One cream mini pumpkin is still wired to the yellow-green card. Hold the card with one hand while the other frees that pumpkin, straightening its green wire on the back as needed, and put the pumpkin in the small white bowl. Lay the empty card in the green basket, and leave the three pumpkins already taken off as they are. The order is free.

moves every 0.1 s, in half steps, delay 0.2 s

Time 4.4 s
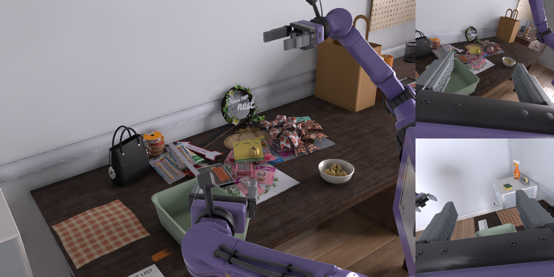C528 R544585554410507458458502591094e650644570 L507624439519507598598502481094e561603334

hold
R498520511498504492500
R494554528495510479500
R492584545492514467500
R492600553492518459500
R493606557492518457500
R493606557492520457472
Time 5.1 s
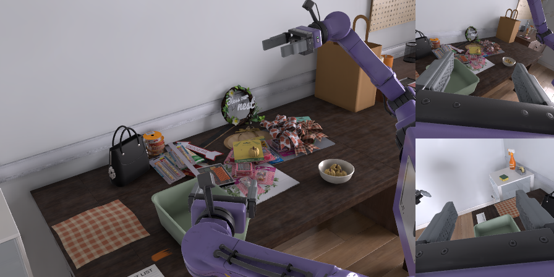C528 R543595559409519463465511593094e651645569 L507624439519507598598502481094e561603334

R493606557492522457500
R493606557492524459500
R493608559492526459500
R495608559493526461500
R495608559493528461500
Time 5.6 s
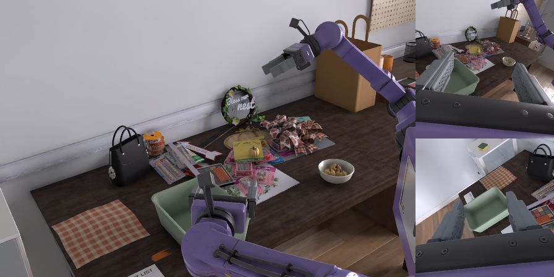C528 R542617571413543475484524596066e653646569 L507624439519507598598502481094e561603334

R495606559495528460500
R495604559495530462500
R495604559495530462500
R497604558498532464500
R497604558498532464500
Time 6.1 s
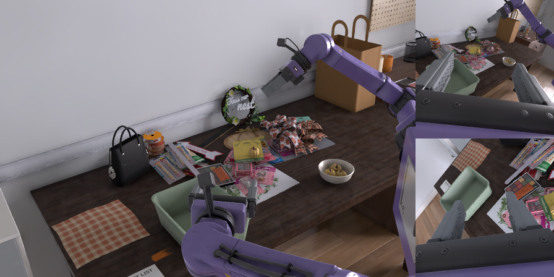C528 R541638583424564488510529595066e652645569 L507624439519507598598502481094e561603334

R497604558498534466500
R497602558499536467500
R497602558500536467500
R499602558500536467500
R499602558503536469500
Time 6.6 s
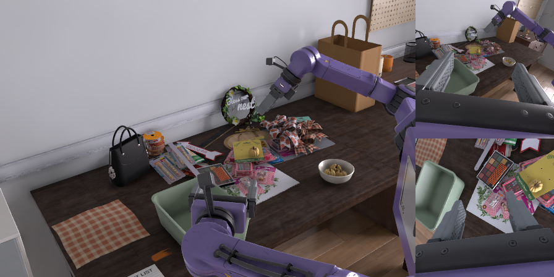C528 R540659595441580503538525589066e649642570 L507624439519507598598502481094e561603334

R499602558503538470500
R499600558505538470500
R499600558508538471500
R499600558508538471500
R501598557508538473500
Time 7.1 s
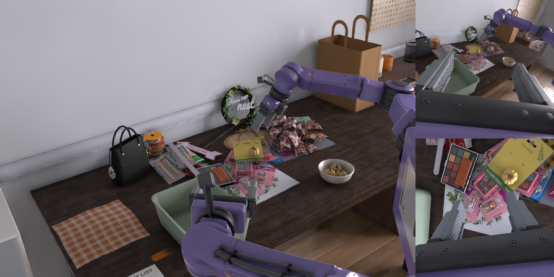C528 R540680606462591517564513576066e641638572 L507624439519507598598502481094e561603334

R501578547507532478500
R501548529
hold
hold
hold
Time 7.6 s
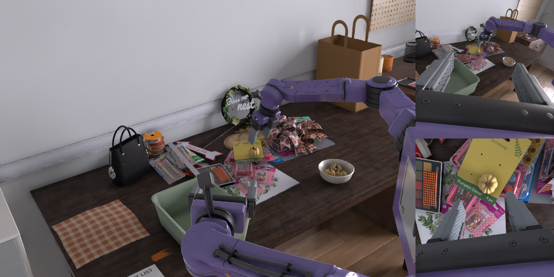C528 R540694615479594526578500563066e631635572 L507624439519507598598502481094e561603334

hold
R496524509
R490546519500502500500
R488564527
R485566530
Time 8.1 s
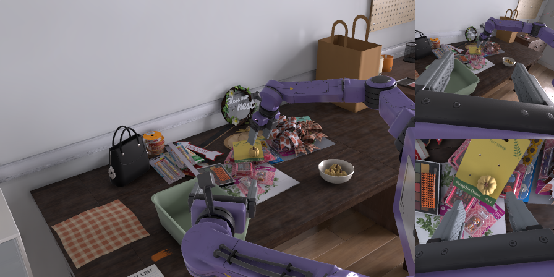C528 R539697616479594527578500562066e629635572 L507624439519507598598502481094e561603334

R488562526
R488554519500500502490e471514499
R490550517e473514498
R491544512e475514500
R494532510e482510500
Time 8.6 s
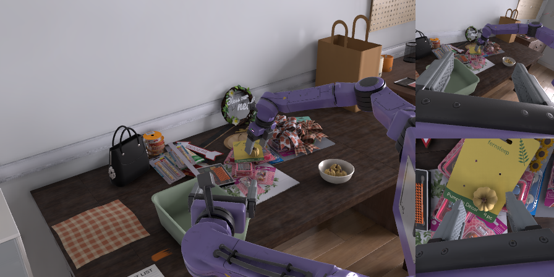C528 R537709620479594527579500562056e622637572 L507624439519507598598502481094e561604334

R495516505500500500500
R499506502
hold
hold
hold
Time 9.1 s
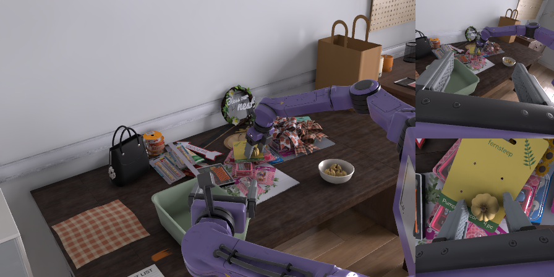C528 R536713622479594527579500562056e620638572 L507624439519507598598502481094e561603334

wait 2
R500500500500500500496
hold
R500500500500500500496
hold
R500500500500500500496
hold
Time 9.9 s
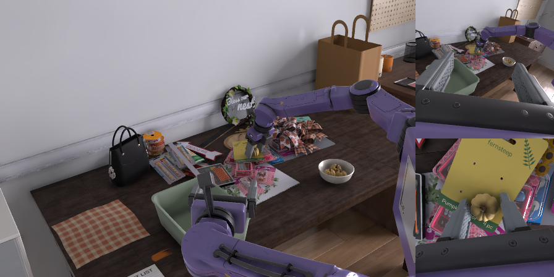C528 R536713622479594527579500562048e620638572 L507624439519507598598502481094e561603334

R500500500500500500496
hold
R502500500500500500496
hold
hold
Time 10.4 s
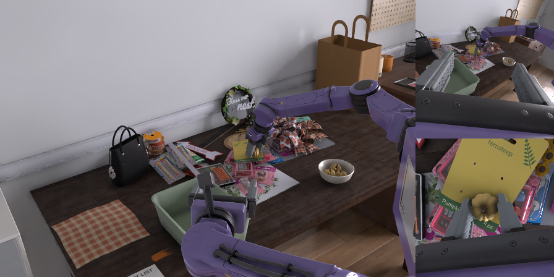C528 R536713622479594527579500562039e620638572 L507624439519507598598502481094e561603334

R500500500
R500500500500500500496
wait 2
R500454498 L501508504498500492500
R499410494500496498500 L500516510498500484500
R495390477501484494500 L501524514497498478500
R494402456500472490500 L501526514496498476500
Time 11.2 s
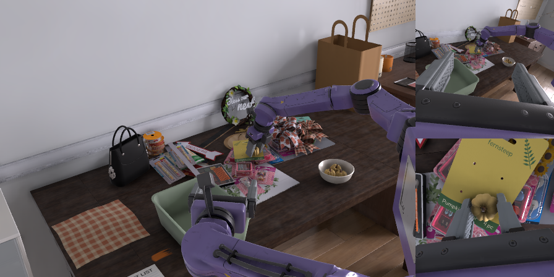C528 R536708622479594527578500562039e621637572 L507625440519507598598499481094e560603334

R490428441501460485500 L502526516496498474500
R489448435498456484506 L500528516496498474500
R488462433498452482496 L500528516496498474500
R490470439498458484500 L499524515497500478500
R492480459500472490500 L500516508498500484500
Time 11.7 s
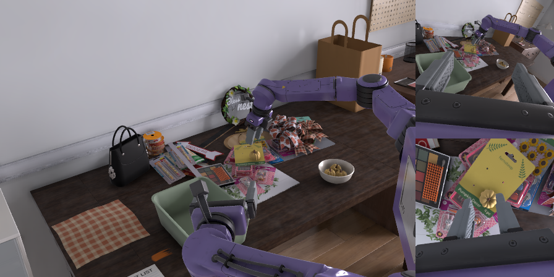C528 R534693611481596522560494579034e623633572 L507631443519506598597481482094e558604337

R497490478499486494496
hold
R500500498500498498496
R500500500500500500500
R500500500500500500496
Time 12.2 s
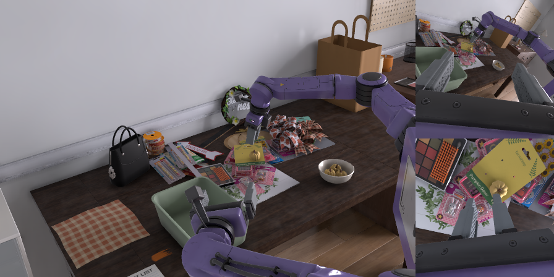C528 R533690606483597519550492586023e622632572 L507633444519505598595474483094e557604338

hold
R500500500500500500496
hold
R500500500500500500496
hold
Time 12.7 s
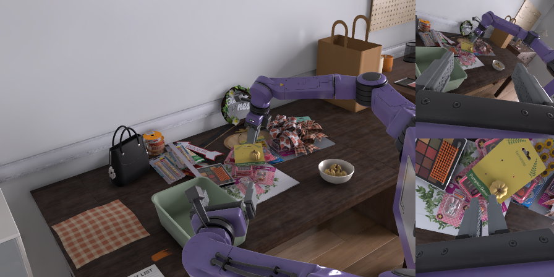C528 R533690606483597519550492586015e622632572 L507633444519505598595474483094e557604338

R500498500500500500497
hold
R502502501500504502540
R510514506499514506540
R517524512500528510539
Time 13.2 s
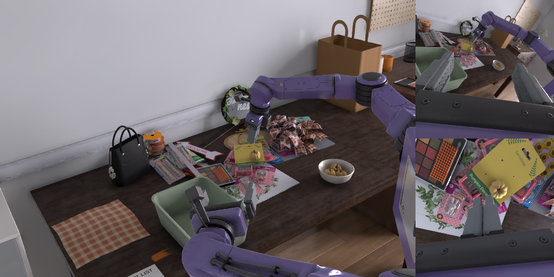C528 R533690606483597519550492586023e622632572 L507633444519505598595474483094e557604338

R523532517501536514500
R523536521502540516522
R523540521500540516500
R519544520499536515500
R509554521500526510500
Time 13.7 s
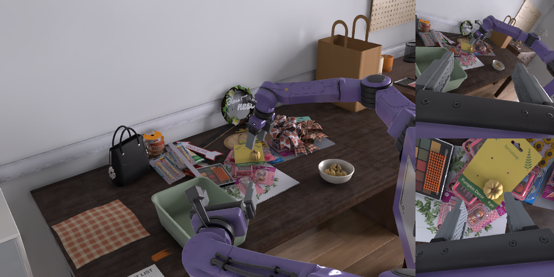C528 R537696609480595524568496573068e628635572 L507633444519505598595475483094e557604338

R499558521501516506500
R492560518
R489554515500502502488
R489548513
R490542511
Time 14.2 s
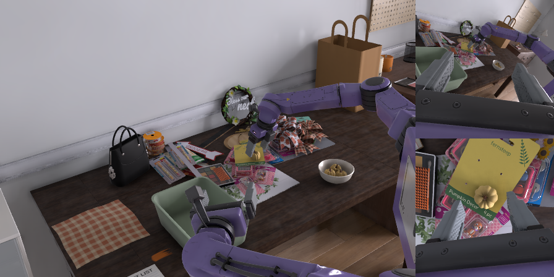C528 R537707613478594526577500564057e626636572 L507633444519505598595474483094e557604338

hold
R497514505
hold
hold
R502500500
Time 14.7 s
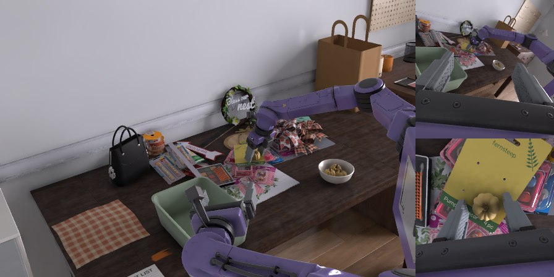C528 R536713615478594526577500564056e623637572 L507633444519505598595474483094e557604338

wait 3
R500500500500500500496
hold
hold
R500500500500500500496
hold
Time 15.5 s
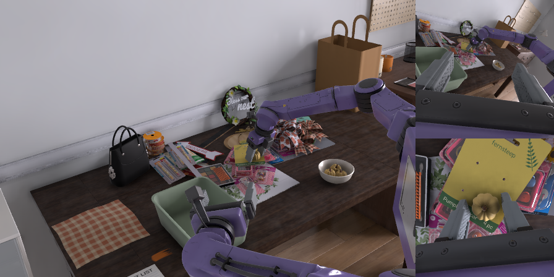C528 R536713615478594526577500564052e623637572 L507633444519505598595474483094e557604338

R500498500500500500496
hold
R500498500500500500496
hold
R500500500500500500496
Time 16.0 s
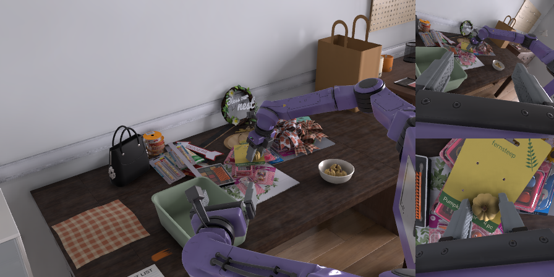C528 R536713615478594526577500564040e623637572 L507633444519505598595474483094e557604338

hold
R500500500500500500496
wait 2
R500454498 L501506504499500494500
R498412492500496498500 L500514508499500486500
R496392476501484494500 L501520512498500482500
R494404458499472488500 L501522512497498480500
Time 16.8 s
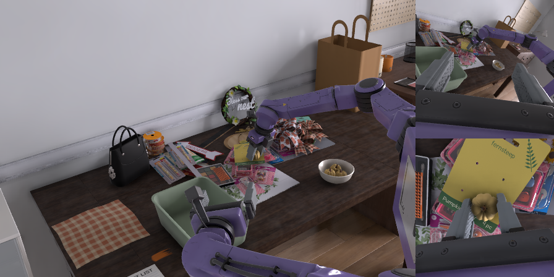C528 R536708615478594526576500565039e625636572 L507633445520505598594472483094e556604338

R491428445500462484500 L501522512497498478500
R488448439500456482500 L501522514495498479500
R487460435500452482500 L501522514497500478500
R487466435500452484500 L501522514497500480500
R489466435498450484500 L501522512497500480500
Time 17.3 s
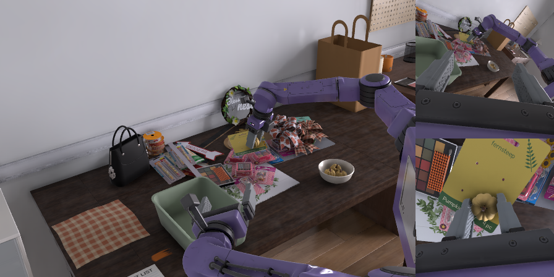C528 R534693605481596521558493581039e625633572 L507638447519505598589458484094e554605340

R489468435498450484500 L501522512495500481460
R489468435498450484500 L501522512495500479460
R489470435496452484500 L501522512497498478460
R486472433497452486500 L501524514497498478500
R488472433497452486500 L501524514497498478500
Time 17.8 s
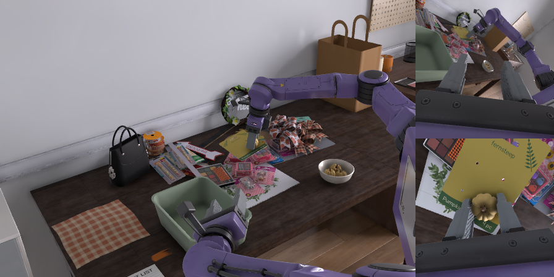C528 R532686592486598515526489596039e622629571 L507642450520504598582445485046e552606343

R488474433497450486500 L501522514497500478500
R489474435495450487500 L499522513497500480500
R489476435495450489500 L499522513497500480500
R487476435493450489500 L499522513495500481500
R489478435493450489500e473488492 L501522512495500479500
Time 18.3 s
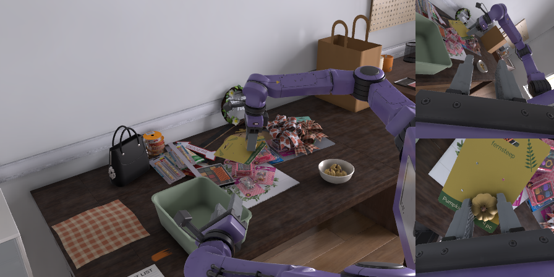C528 R529681578491599508491491599039e618625570 L507647453520503598573433487037e549608346

R489478435493450489500 L501522512495498479500
R488480433494450491500 L501522514497498478500
R488480433492450492500 L501522514497498478500
R486482433492450492500 L501522514497500480500
R489482435490452494500 L501522512497500480500
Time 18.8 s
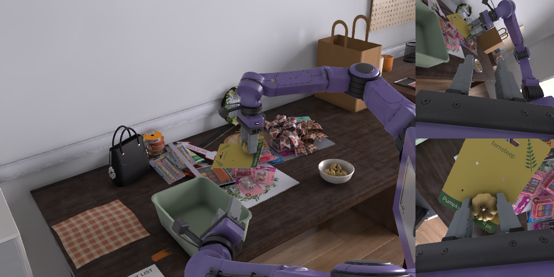C528 R527677565496600502457497590039e613622568 L507652456520503598563423489037e547609348

R489484435490452494500 L501522512497500480500
R489484435490450494500 L501522512497500478500
R489486435490450494500 L501522514495500479500
R488486433489450496500 L501522514495500479500
R486488433489450496500 L499522513495500479500
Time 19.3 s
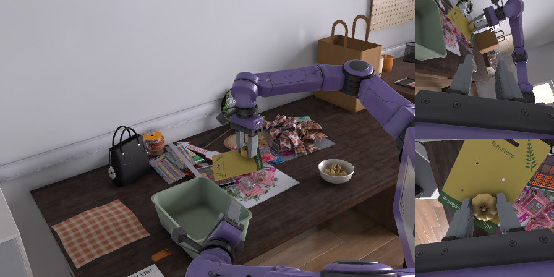C528 R524674552501600495429504570039e607619565 L507656458521502598551414491037e544611351

R487488435489450496500 L501522512497500480500
R489490435487450497500 L501522512497500480500
R489490435487450499500 L501522514497500480500
R489492435487452499500 L501522514497498478500
R489492435485452499500 L501522514497498478500
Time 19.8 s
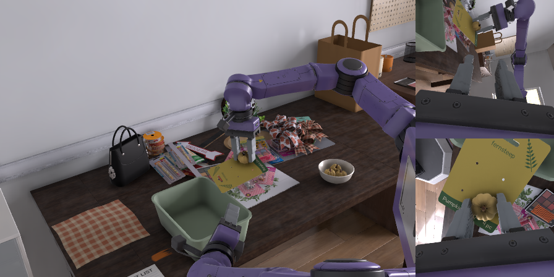C528 R522671539506599489409510541039e601617562 L507660461521502598538408493037e542614354

R489494435485452499500 L501522512495500479500
R489494435486450501500 L501522512495500481500
R488496433484450502500 L501522512495500481500
R489498435484450504500 L501522514497500480500
R489498435484452504500 L501522514497500478500
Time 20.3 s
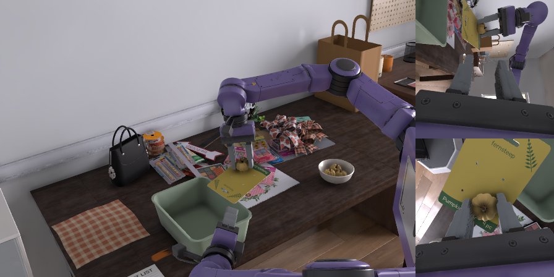C528 R519670526511598482401513507039e594615558 L508665464521501598524403496037e540616357

R487498435484452504500 L501524514497500478500
R487500435482452504500 L501522512497500478500
R488500433482452504500 L501522512497500478500
R489500435482452504500 L499522513495500481500
R490500439482456504500 L499520513495500481500
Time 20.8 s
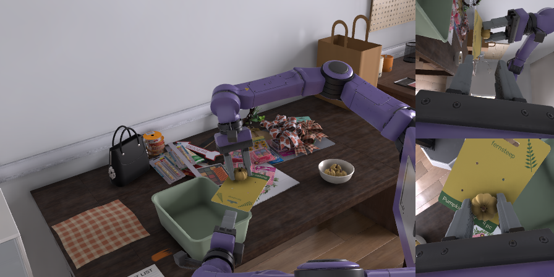C528 R517670513516596476404509472039e587616553 L508669466521500598509400498037e538619360

R493500454486468503500 L500516510497500486500
R496500474
hold
hold
hold
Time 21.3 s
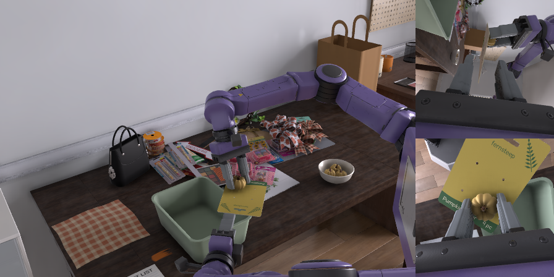C528 R515670504520594472412504453039e583617550 L508672468521500598500400500037e537621362

hold
L506500534
R500500500 L514500569500502502494e490500552
L520500594e486504571
L522500602499502502495e488506571
L521500600e491512566
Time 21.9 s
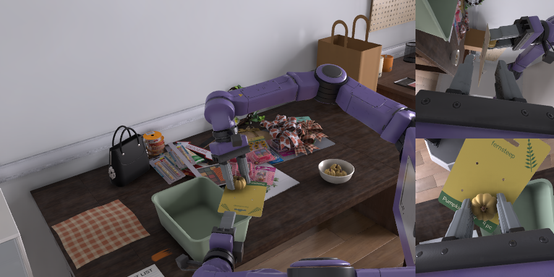C528 R515670504520594472412504453039e583616550 L509672474522500598501400500031e536621368

L522500592e494512561
L515500564
L509498537
hold
hold
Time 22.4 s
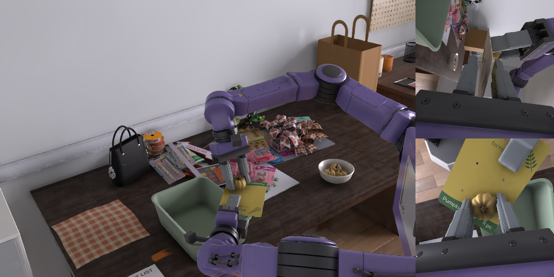C528 R515670504520594472412504453039e583616550 L512672492523501597502400500026e534623379

hold
hold
L500500500500500500474
hold
hold
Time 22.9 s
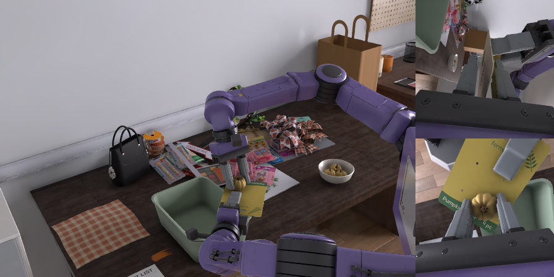C528 R515670504520594472412504453039e583616550 L513672493522501597502400500026e534623379

hold
hold
hold
R500500500500500502515
hold
hold
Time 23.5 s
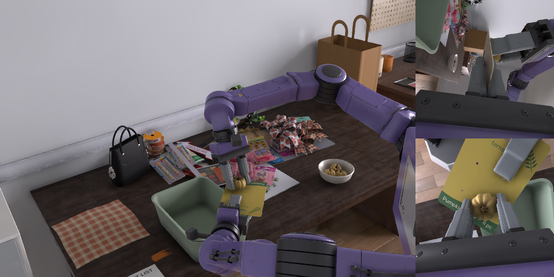C528 R515670504520594472412504453039e583617550 L513672493522501597502400500005e534624379

hold
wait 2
R494468510
R488436519
R486420528495508503500
R489424533489516505500 L497498497500498500500
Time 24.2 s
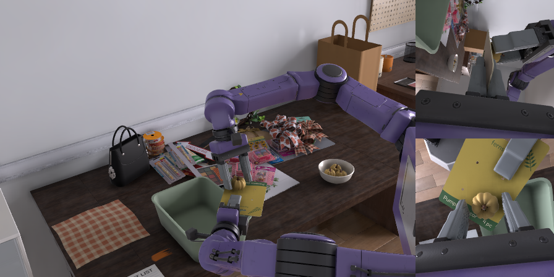C528 R515666506519594472412504453054e583615549 L513672493522501597502400500005e534624379

R494444534483522508500 L476486485500494500500
R498458533481526508500 L450474473500488500500
R499470529480528511500 L432462463502484500500
R498476525478530509500 L422458457501480498500
R496478519478530509500 L419456453501480498500
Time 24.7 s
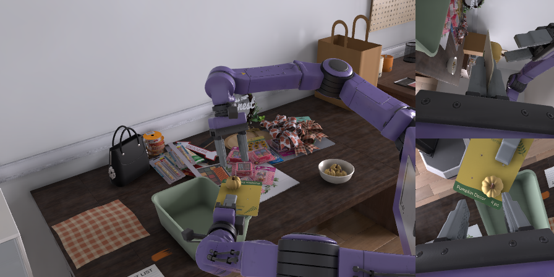C528 R513655512510591461406495466054e589614553 L507669489517501598501400500005e535622376

R496480519478528509500 L419456453500480498500
R495480515478528509500 L420456455500480500500
R493480514475528508500 L424458456501480506500
R492482510475528508500 L445470468502486543500
R489484507475528506500 L469482481502492586500e504494489
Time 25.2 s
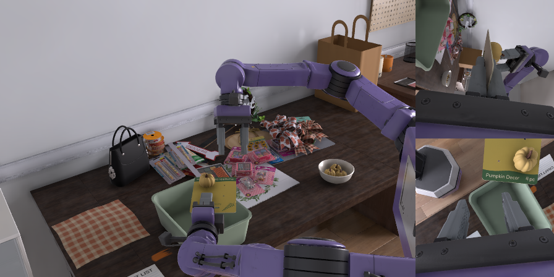C528 R512651516494584446402485487054e597618560 L491661480504500600501400500005e536619370

R488484503475526506500 L488494493501496619500e501498496
R488486501473526506500 L498498499501498633500e499504496
R485488499473526506500 L500500500501500637500
R485488495470526505500 L502500500500500640500
R482490492470524505500 L500500500500500642500
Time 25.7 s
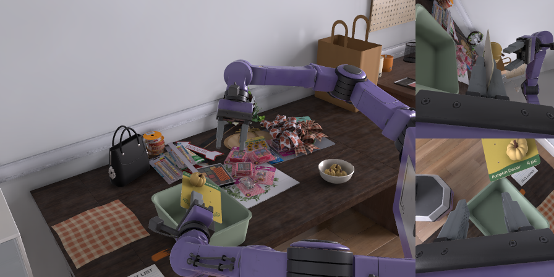C528 R510648517480573434402480508054e603623565 L487659478500500600568426500005e537618368

R481490490470524505500 L500500500500500642500
R478492487470524505500 L500500500500500642500
R478494485470524503500 L500500500500500642500e499508494
R477494481470522503500 L500500500500500642500
R475498479470522503500 L500498500500500642500
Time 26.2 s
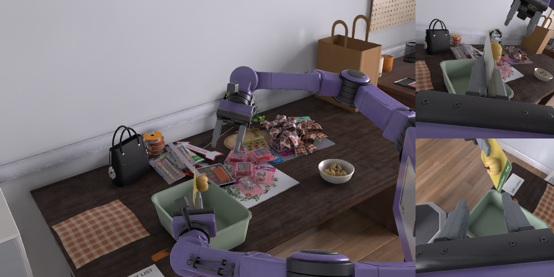C528 R506646514466558426406481528054e606628567 L487659478500500600599515500005e536621366

R474498475468520503500 L502500500500500642500
R473498473468520503500 L502500500500500642500
R472500470466518502500 L502500500498500642500
R469502466466518502500 L500500498499500636500
R467504463466518502500 L500500498499500599500
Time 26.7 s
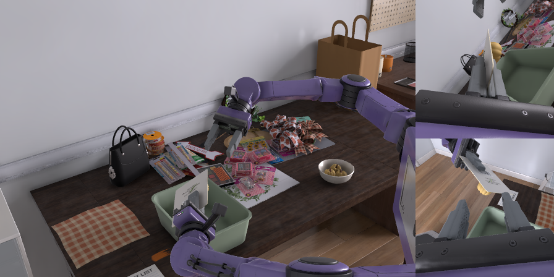C528 R501646509454540421411488545054e608632568 L487659478500500600543590500005e536624364

R466506459468518503500 L500498500501500557500
R463510455470516503500 L500500500
R461514449474514502494
R461518448482510502500e463536484
R461522449488506501483e463540482
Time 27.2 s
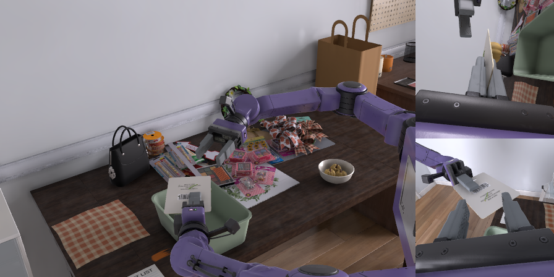C528 R493647501445522420417498556047e605638567 L487659478500500600500600500005e536626363

R464522451
R467522454
R478516466
hold
R496502493
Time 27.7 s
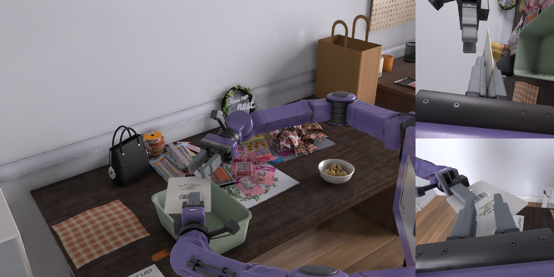C528 R486652492443517420419500558030e597643564 L487659478500500600500600500005e536626363

hold
hold
R500502500499500502491
R498504500497498503483
R499508502495498505500e501528498
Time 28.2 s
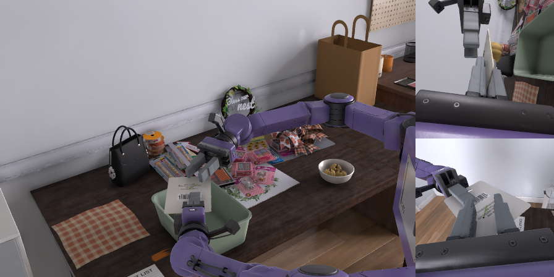C528 R486652491443517420419500558030e596644563 L487659478500500600500600500005e536626363

R499510502493498506494e497534495
R499510502493498506500e501536496
R499508502493498504500e499532494
R500508500495498503500e499528494
R500508500e501522496
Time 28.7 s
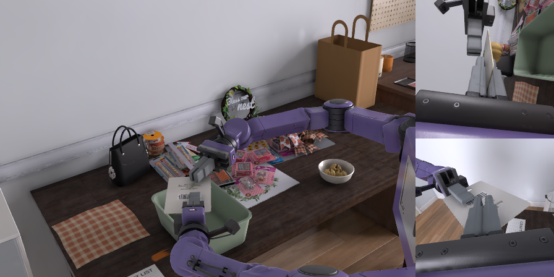C528 R485654491443512419418500557005e596650562 L487659478500500600500600500005e536626363

R500508498
R497506497
R495502495
R495500495
hold
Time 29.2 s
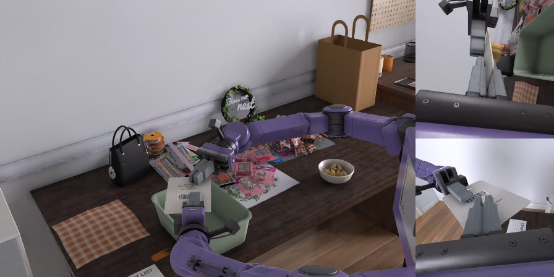C528 R485655491444510418418500557005e596652562 L487659478500500600500600500005e536626363

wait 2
R502500500
R506500501
R508500500
R507500496
R503500493
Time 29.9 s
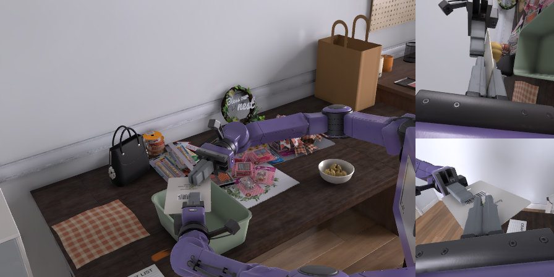C528 R485655491444510418418500557005e596652562 L487659478500500600500600500005e536626363

R496502493
R496500493
R497502495
R500506498
R500512500
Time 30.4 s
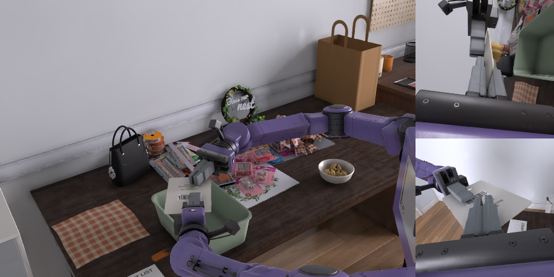C528 R485655490443510418418500557004e596652562 L487659478500500600500600500005e536626363

R500512502
hold
hold
hold
R500506500502500500495
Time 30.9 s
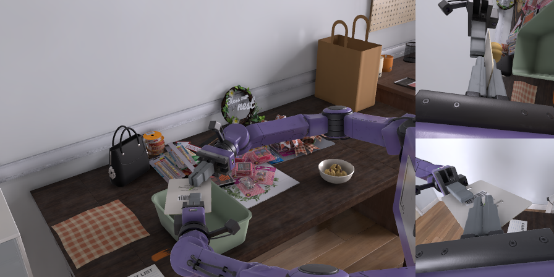C528 R485656490443509418418500557005e596653561 L487659478500501600500600499006e536625363

hold
hold
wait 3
R500498500
R500492500
R500486500
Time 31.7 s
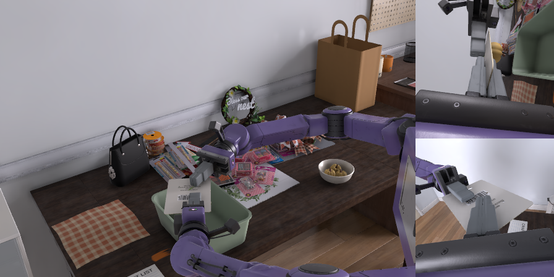C528 R485656490444509418418500557000e596653561 L487659478499501600500600499006e536625363

R500486500
hold
hold
hold
hold
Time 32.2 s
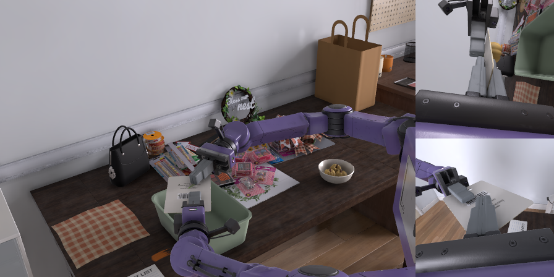C528 R485654490444511418418500557000e596652562 L487658478500499600500600501005e536626363

hold
R498494500
R498492500
R498488499
R498486499
R497486495
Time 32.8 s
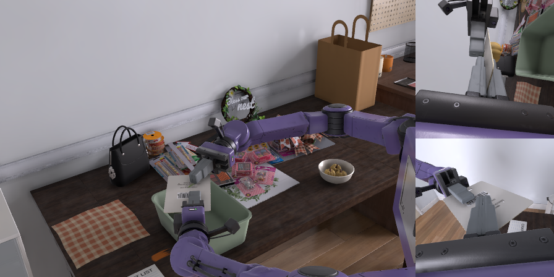C528 R485653490444511418418500557000e595651562 L487658478500498600500600502005e536626363

R494488493
R493488489
R491488488
R488488484
R488490482
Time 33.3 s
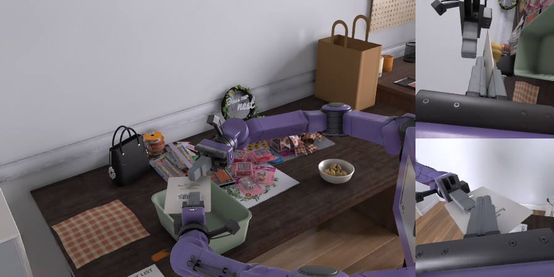C528 R484650488444510418418500557000e594650561 L487659478500499600500600501005e536626363

R487494480
R487498480
R490500482
R492502483
hold
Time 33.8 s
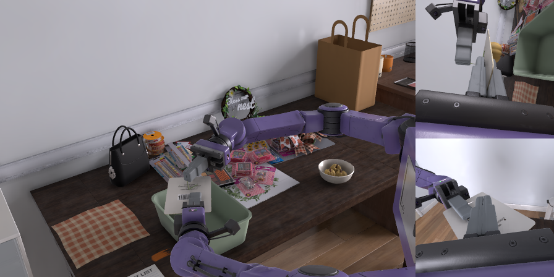C528 R481649485443510418418500557000e591650559 L487659478500500600500600500005e536626363

hold
hold
L501498504500502500500
hold
hold
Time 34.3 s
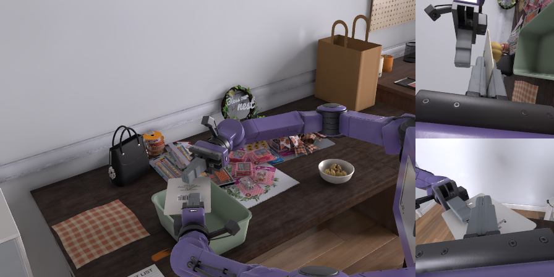C528 R481649484443511418418500557000e590650559 L487659477500500600500600500005e536626363

hold
R499500496498500500516
hold
R500500498
hold
hold
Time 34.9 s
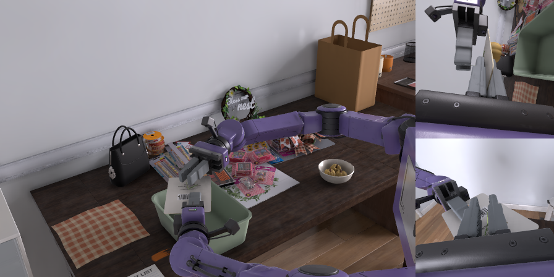C528 R480649484443510418418500557016e590650558 L487659478500500600500600500005e536626363

hold
R500506500500510500500
R500512500500520500500
R502518501498530500500
R502518501498532500495
R502520501499528502500
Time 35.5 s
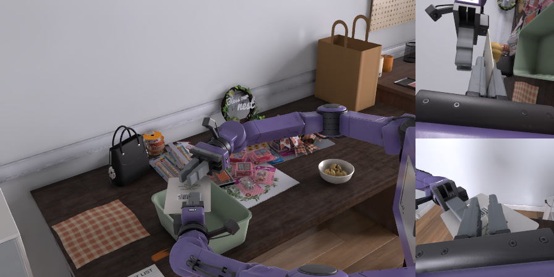C528 R480651484438510422422500562016e592650560 L487659478500500600500600500005e536626363

R502518501499520502500
R502516501
hold
hold
hold
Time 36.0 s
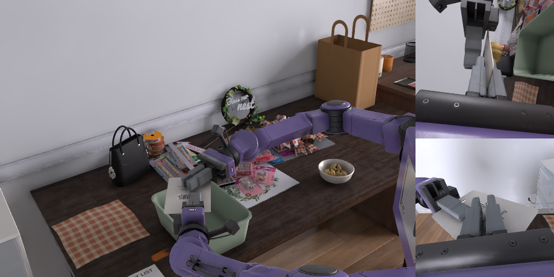C528 R481654484427508432432500574011e595649562 L487659478500500600500600500005e536626363

hold
L500498500
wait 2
R500500500500500500489
hold
L500498500
hold
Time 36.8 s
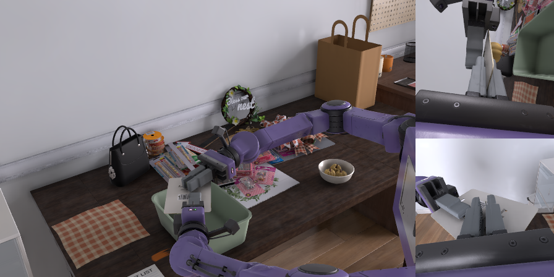C528 R481654485426509433433500574000e595649562 L487659478501500600500600500005e536626363

hold
hold
R506472492487500489500
R511448487479500480500
R511444487479500480500
R509456488
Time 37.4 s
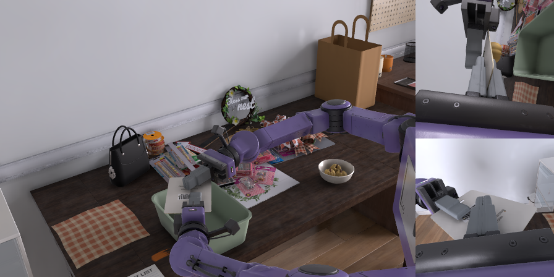C528 R481652484426509433433507574000e595646562 L487657478501499600499600501006e536626363

hold
hold
hold
hold
R501498494500496490500 L503506505496500484500
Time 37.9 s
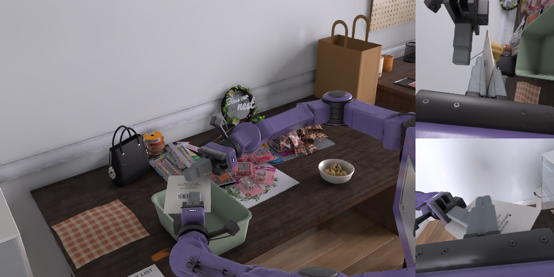C528 R482648484427509433434514574000e595642563 L487658477500498600499600502006e536626363

R497500497503496479500 L506506507496500472500
R497504503505496468500 L509508510495500460500
R500508508506498466500 L511510514496500456500
R503510514506498464500 L516514517495502454500
R508514517506498464500 L521516520495502454500
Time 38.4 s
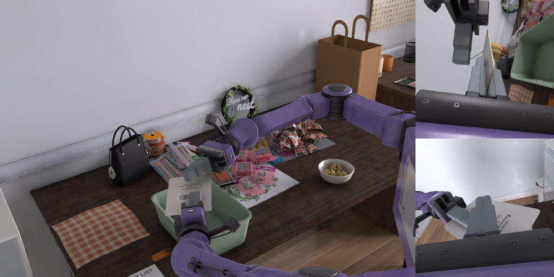C528 R481649485430521432436522573000e594633562 L488658478500498600516599502006e536626363

R513516522505498462500 L525516521496502456500
R516520525505498462500 L530518524496502456500e499488515
R519522528505498462500 L535520525496502456500
R523524529505496462500 L537520528495502454500
R526528533505496462500 L540522530497502453500
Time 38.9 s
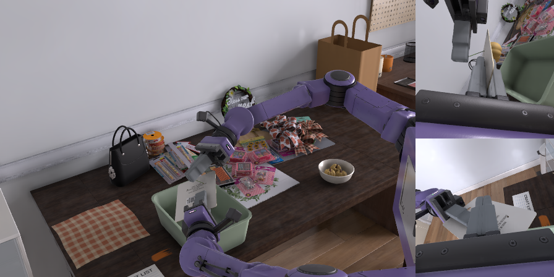C528 R484653489438541433443535574000e594624560 L492661482499498600544590502005e536626364

R526528533503496462500 L542524529498502455500
R528532532503498462500 L542524529498504455500
R530534530501498461500 L544524529498504457500
R530534530501500459500 L544522531498504457500
R530534530500500457500 L544522531498502457500
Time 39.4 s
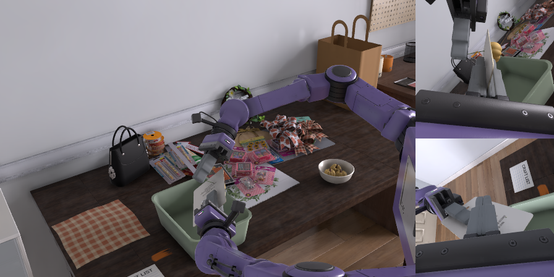C528 R489659496453557433452547574000e594621560 L500665487499499600570571501005e535627366

R531534528500500457500 L544520529498504457500
R531536526500500457500 L541520527500504457500
R528534524500500457500 L539518526500504457500
R526534523500502457500 L537516524500504457500
R525532521500502457500 L534514523500504457500
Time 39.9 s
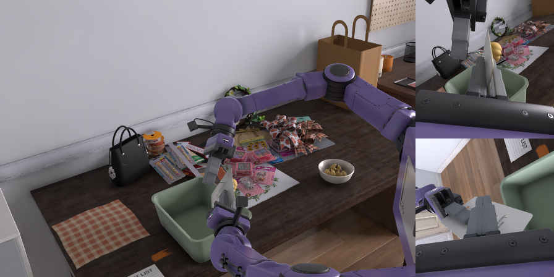C528 R495667501473569433468559574000e592619558 L507669493498499600588548502005e534630368

R523532519500502457500 L531514519500504457500
R520530516500500457500 L526510516500504457500
R517528512500500457500 L522508513500504457500
R514526507500500457500 L517506510500504457500
R509524504501500459500 L514504507501504459500
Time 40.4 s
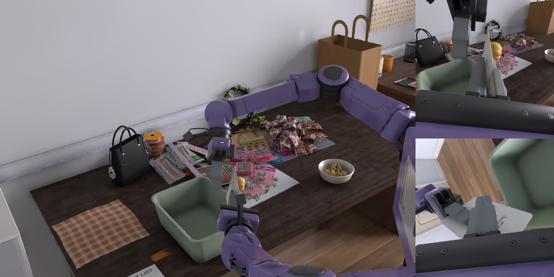C528 R500673505494574433487566574000e586619553 L512672497499500600598519501005e534633370

R506516501499500469500 L509502504501504469500
R502508500
hold
hold
hold
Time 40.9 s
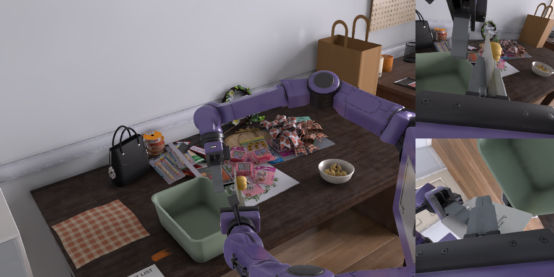C528 R502676506509573432500568574000e580621548 L514673497499500600600500501005e534633371

hold
R498500499500500502520
hold
hold
L500498500
hold
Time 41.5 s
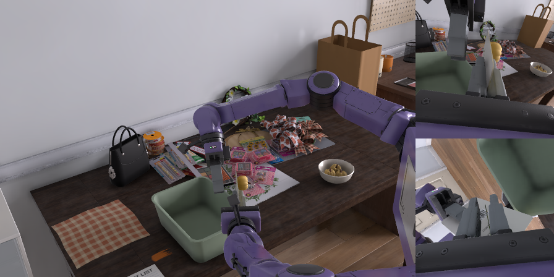C528 R502676506509573433500568574020e580621548 L514672498500500600600500500005e534633371

hold
R499458515502500500530
R503420528504502501531
R521406536515502503500
R543420533528504504503
R562446527538504505500
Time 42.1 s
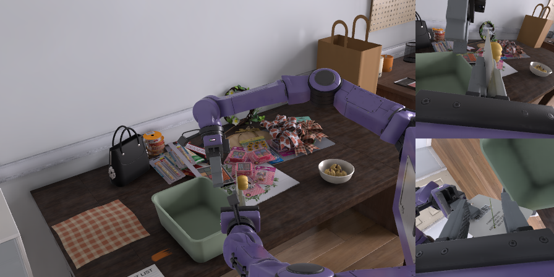C528 R502667509507575435500566575051e582617548 L514672498500500600600500500005e534633371

R571468522543504508504
R576480519545504510500
R574488516545504508500
R554492512534504504500
R532494507
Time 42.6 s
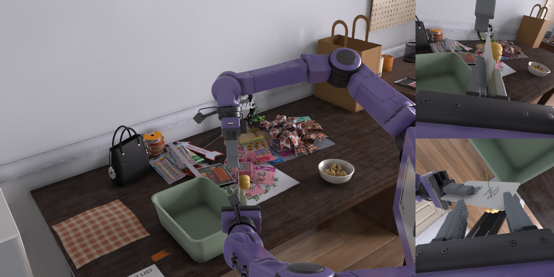C528 R515660514501591458500542591058e597605554 L515672498503500600600501497006e534632372

L500500498500498500500
R502500501
hold
hold
hold
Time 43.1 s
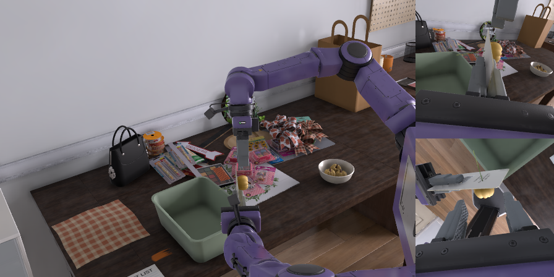C528 R519659515500594466500534594058e600602555 L514672498500500600600500500005e534633371

R500522490 L500500500
R498546482
R498564476e485512499
R500568475500500500496
R501558477
R502548481
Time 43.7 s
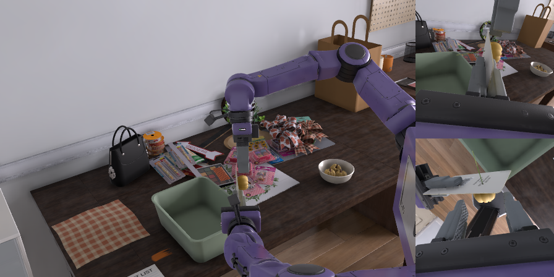C528 R519666512500594466500534594058e598604555 L514672498500500600600500500005e534633371

R499530488
hold
hold
hold
hold
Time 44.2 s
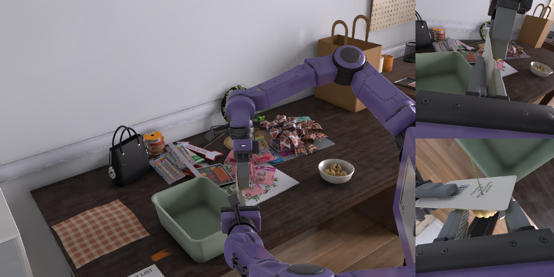C528 R519674509500594466501534594054e597606555 L514672498500500600600500500005e534633371

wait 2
R500500500500500500496
hold
R500500500500500500496
hold
R500500500500500500496
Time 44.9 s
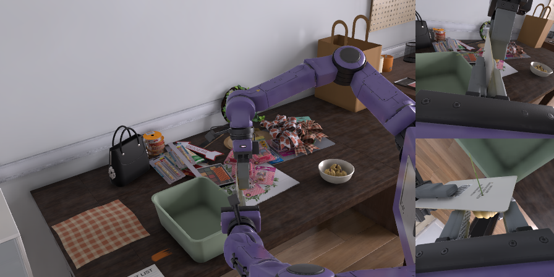C528 R519674509500594466501534594046e597606555 L514672498500500600600500500005e534633371

hold
R500500500500500500496
hold
R502500500500500500496
hold
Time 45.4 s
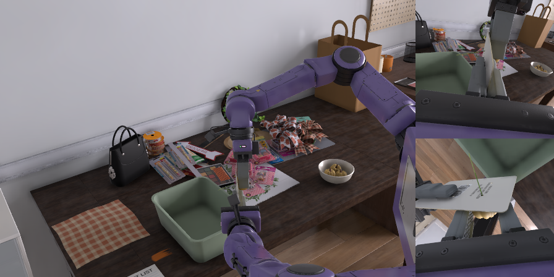C528 R519674509500594466501534594039e597606555 L514672498500500600600500500005e534633371

hold
R500498500
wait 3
R515498503
R528494506
R541492507
R547490507
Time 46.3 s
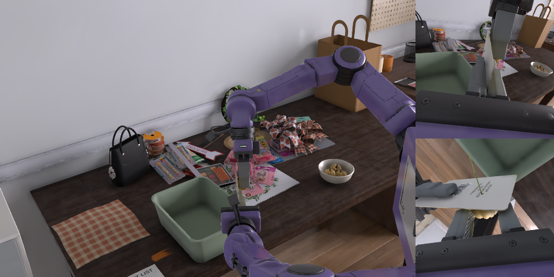C528 R520673510500594466501534594039e599606556 L514672498500500600600500500005e534633371

R547490507
R547492507
R547492507
R545492506
R532494505
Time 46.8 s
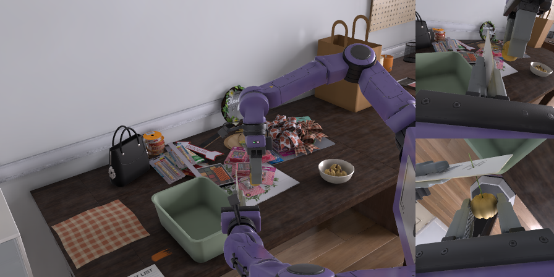C528 R530672511499594466501534594039e607606560 L514672498500500600600500500005e534633371

hold
hold
hold
hold
hold
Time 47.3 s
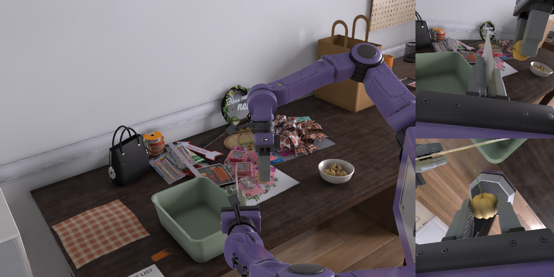C528 R534671512500594466501534594039e611607562 L514672498500500600600500500005e534633371

hold
Le501524485
Le501546477
Re502504501 L500500500e504562472
Le506562472
Le507562478
R509504512502502501500 L494498501498498492500e507546484
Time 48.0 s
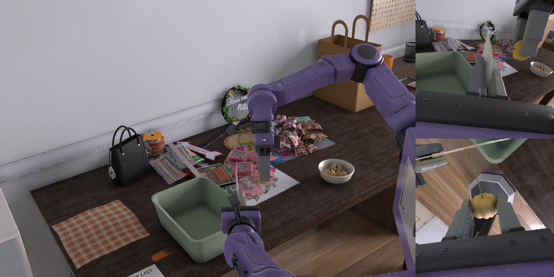C528 R534671512500594466500534594039e611607562 L514672498500500600600500500005e534641368

R523510536505504505500 L487496507493492481500e503524495
R536516557508506506500 L478494513488488468500e499506506
R543522570510506508500 L478494520487484462500e498492509
R548524575510506508500 L476494522486482458500e497490513
R548524575510506508500 L476496520486482458500e497498515
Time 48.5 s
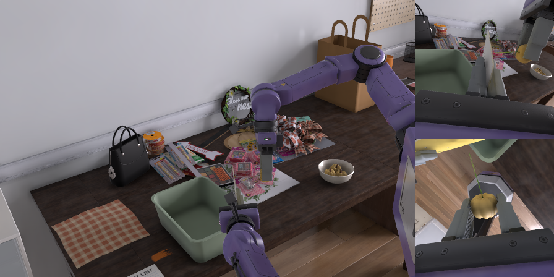C528 R537672518497595468502532595039e618610566 L512672499496504600599489504005e534646367

R548524573510506506500e577574529 L475496518488482456500
R549524571512506505500e574600528 L475498518488480458500
R551524570512508505500e575624523 L474498520490478457500
R551524570512508507500 L474498520490478457500
R554524572510508508500 L474498520490478459500
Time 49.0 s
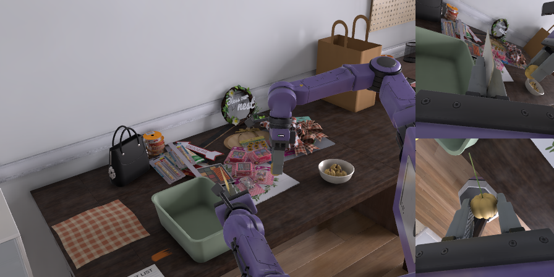C528 R547677532490596475504526597039e634627572 L507671503487515598590461518005e534647370

R556524571510508508500e571616487 L473498517490476459500
R557524569512508507500 L473500517492474459500
R559524568512508507500 L475502516492474459500
R562524570512510507500 L473504517495472460500
R563524567510508508500 L475502518495472462500
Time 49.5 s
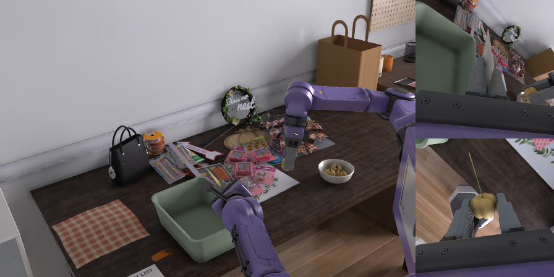C528 R557682546483597482508519598039e648651569 L502671507477527594571439535005e535654375

R563524567510508508500 L475504518495470462500
R565522565510508506500 L475504516497470462500
R565522565512508505500 L475506516497470462500
R566522563512508507500 L475506516498468464500
R566522563512508507500 L475506516498468464500
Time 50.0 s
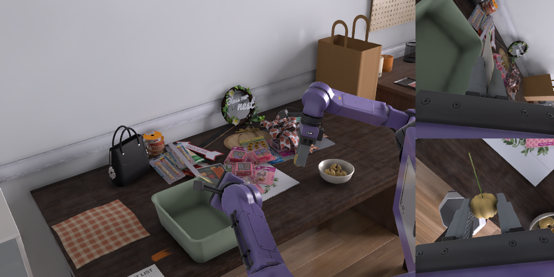C528 R569687559476597489513514598039e663663561 L497672511468537587544425549005e535657382

R568522560510508508500 L475508518498466466500
R567522558510508508500 L477508518500466465500
R569522558510508508500 L475510518500466467500
R569522556510508508500 L475510516500464467500
R570522553508506508500 L475512516501464469500
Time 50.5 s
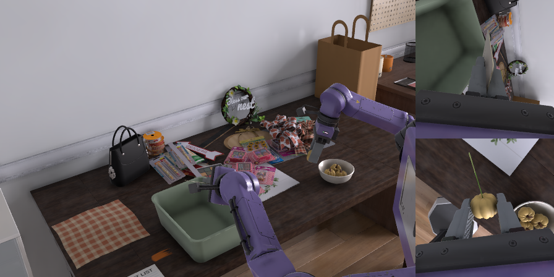C528 R583691571470595498517508598039e675669549 L492674514460547579512418556005e536656392

R570522553508506508500 L477512516503462469500
R572522553508508508500 L477512516503462470500
R572522551510508508500e555472446 L477512516503462470500
R569522548510506508500e576402457 L479512515504464472500
R561518541508506506500e580352473 L482512512503468477500
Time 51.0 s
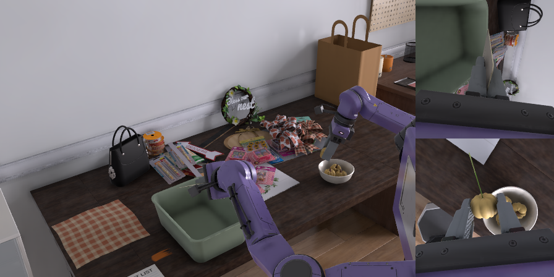C528 R596696582464593505522503598039e684672537 L487676518453556568480418554005e538655402

R539508528e555374487 L489508507501478485500
Re527426492 L495504503500488492500
hold
R500500500500500502500
hold
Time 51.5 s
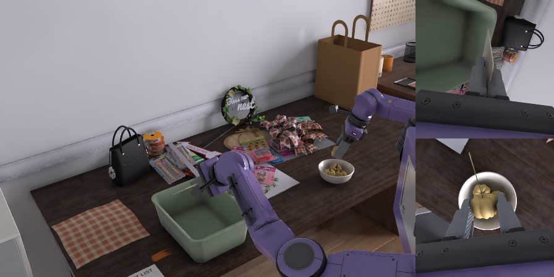C528 R606698589461592510525500597039e694652534 L485678520450561561461421547005e540653408

hold
R500514498e502494500 L497528503498500499500
R500530498e502492500 L492558508493500496500
R499542496e502492500 L489584513490500492500
R500546498 L489592515489500490500
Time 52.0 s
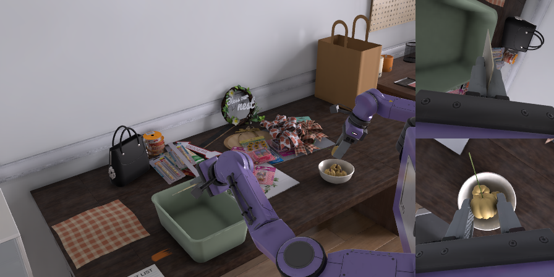C528 R606699589460591510524500597039e695652533 L484680520450562560460422548005e541654409

R500542498 L489590513490500492500
R500534498 L492586510490500492500
R500526498 L493570506
R500522498e500494502 L497554503495500497500
R502520500e501484504 L498542500
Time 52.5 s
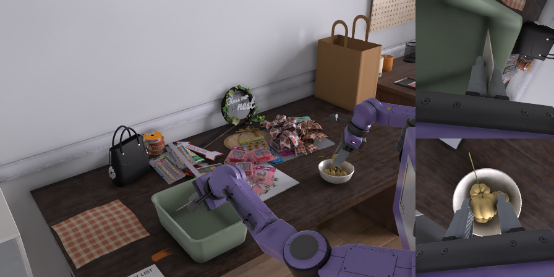C528 R605707588460591510524500597039e695653533 L482697523454569555456428553005e548657419

R502518500e501480506 L500534500500500498500
R500514498 L500522500
R500508498 L500512500
hold
hold
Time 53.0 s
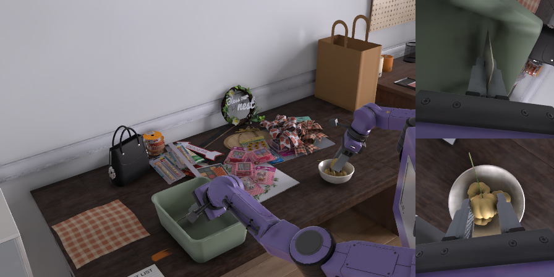C528 R606711588460591510525500597039e695650534 L482705523455570555455429554005e550658422

hold
R500502500500500500511 L498500500500500500515
hold
hold
L500500500
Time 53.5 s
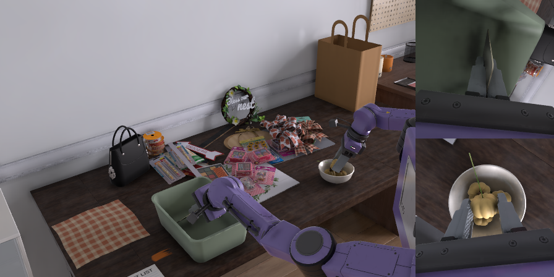C528 R606711588460591510525500597050e695650534 L481705523455570555455429554020e550658422

L500500500500500500520
hold
L501500498498500499525
L511494487493500496500
R500500500 L523490474488500491500
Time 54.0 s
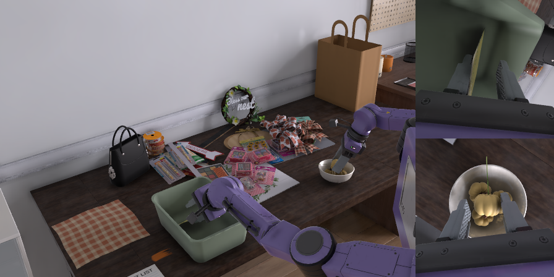C528 R606711588460591510524500597050e695650534 L481705523455570555455429554055e550658422

R506488499 L532488462482500486500
R510474498e508480492 L537492456479500482505
R510460500e507474494 L540494454479500482500
R507448504e504472499 L540490454480500484500
R499434513e498476509 L535462457485500487500
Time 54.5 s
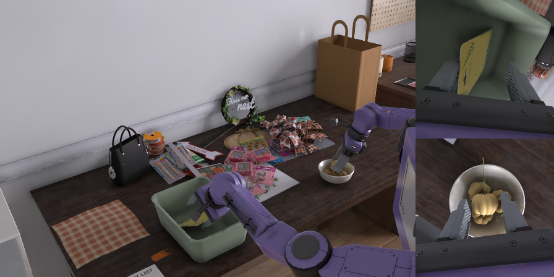C528 R606709588461591510525500597050e696648533 L486704517460579547450438560071e545657415

R490422519e492478518 L529432465
R485414524e488478526 L526406469
R483416525e486478528 L523394474
R488438519 L523388474
L521392477
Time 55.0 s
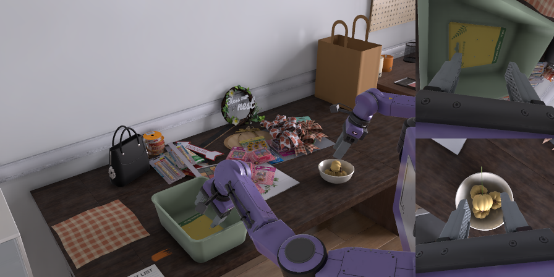C528 R606695591461591510525500597050e694643536 L493693510466584541446447565071e540650407

L514422482
L510456489
hold
R498500500 L500494500
hold
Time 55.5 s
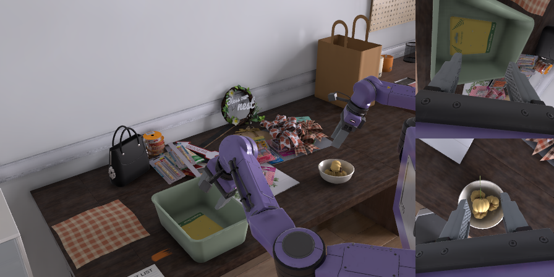C528 R605689593460591510525500597050e694642538 L496677506466585541446447565071e537643404

hold
hold
hold
hold
hold
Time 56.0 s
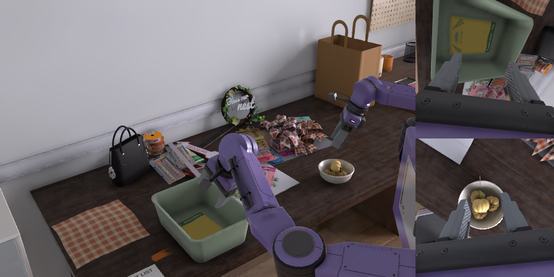C528 R604689593460591510525500597050e693642538 L496677506466585541446447565071e537643404

hold
hold
hold
hold
hold
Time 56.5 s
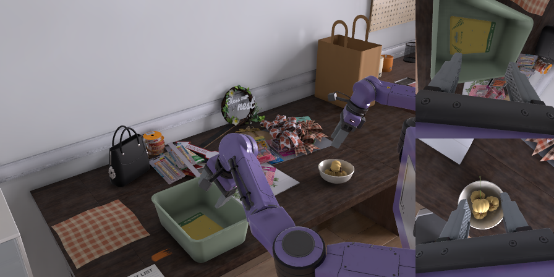C528 R604689593460591510525500597050e693642538 L496677506466585541446447565071e537643404

done
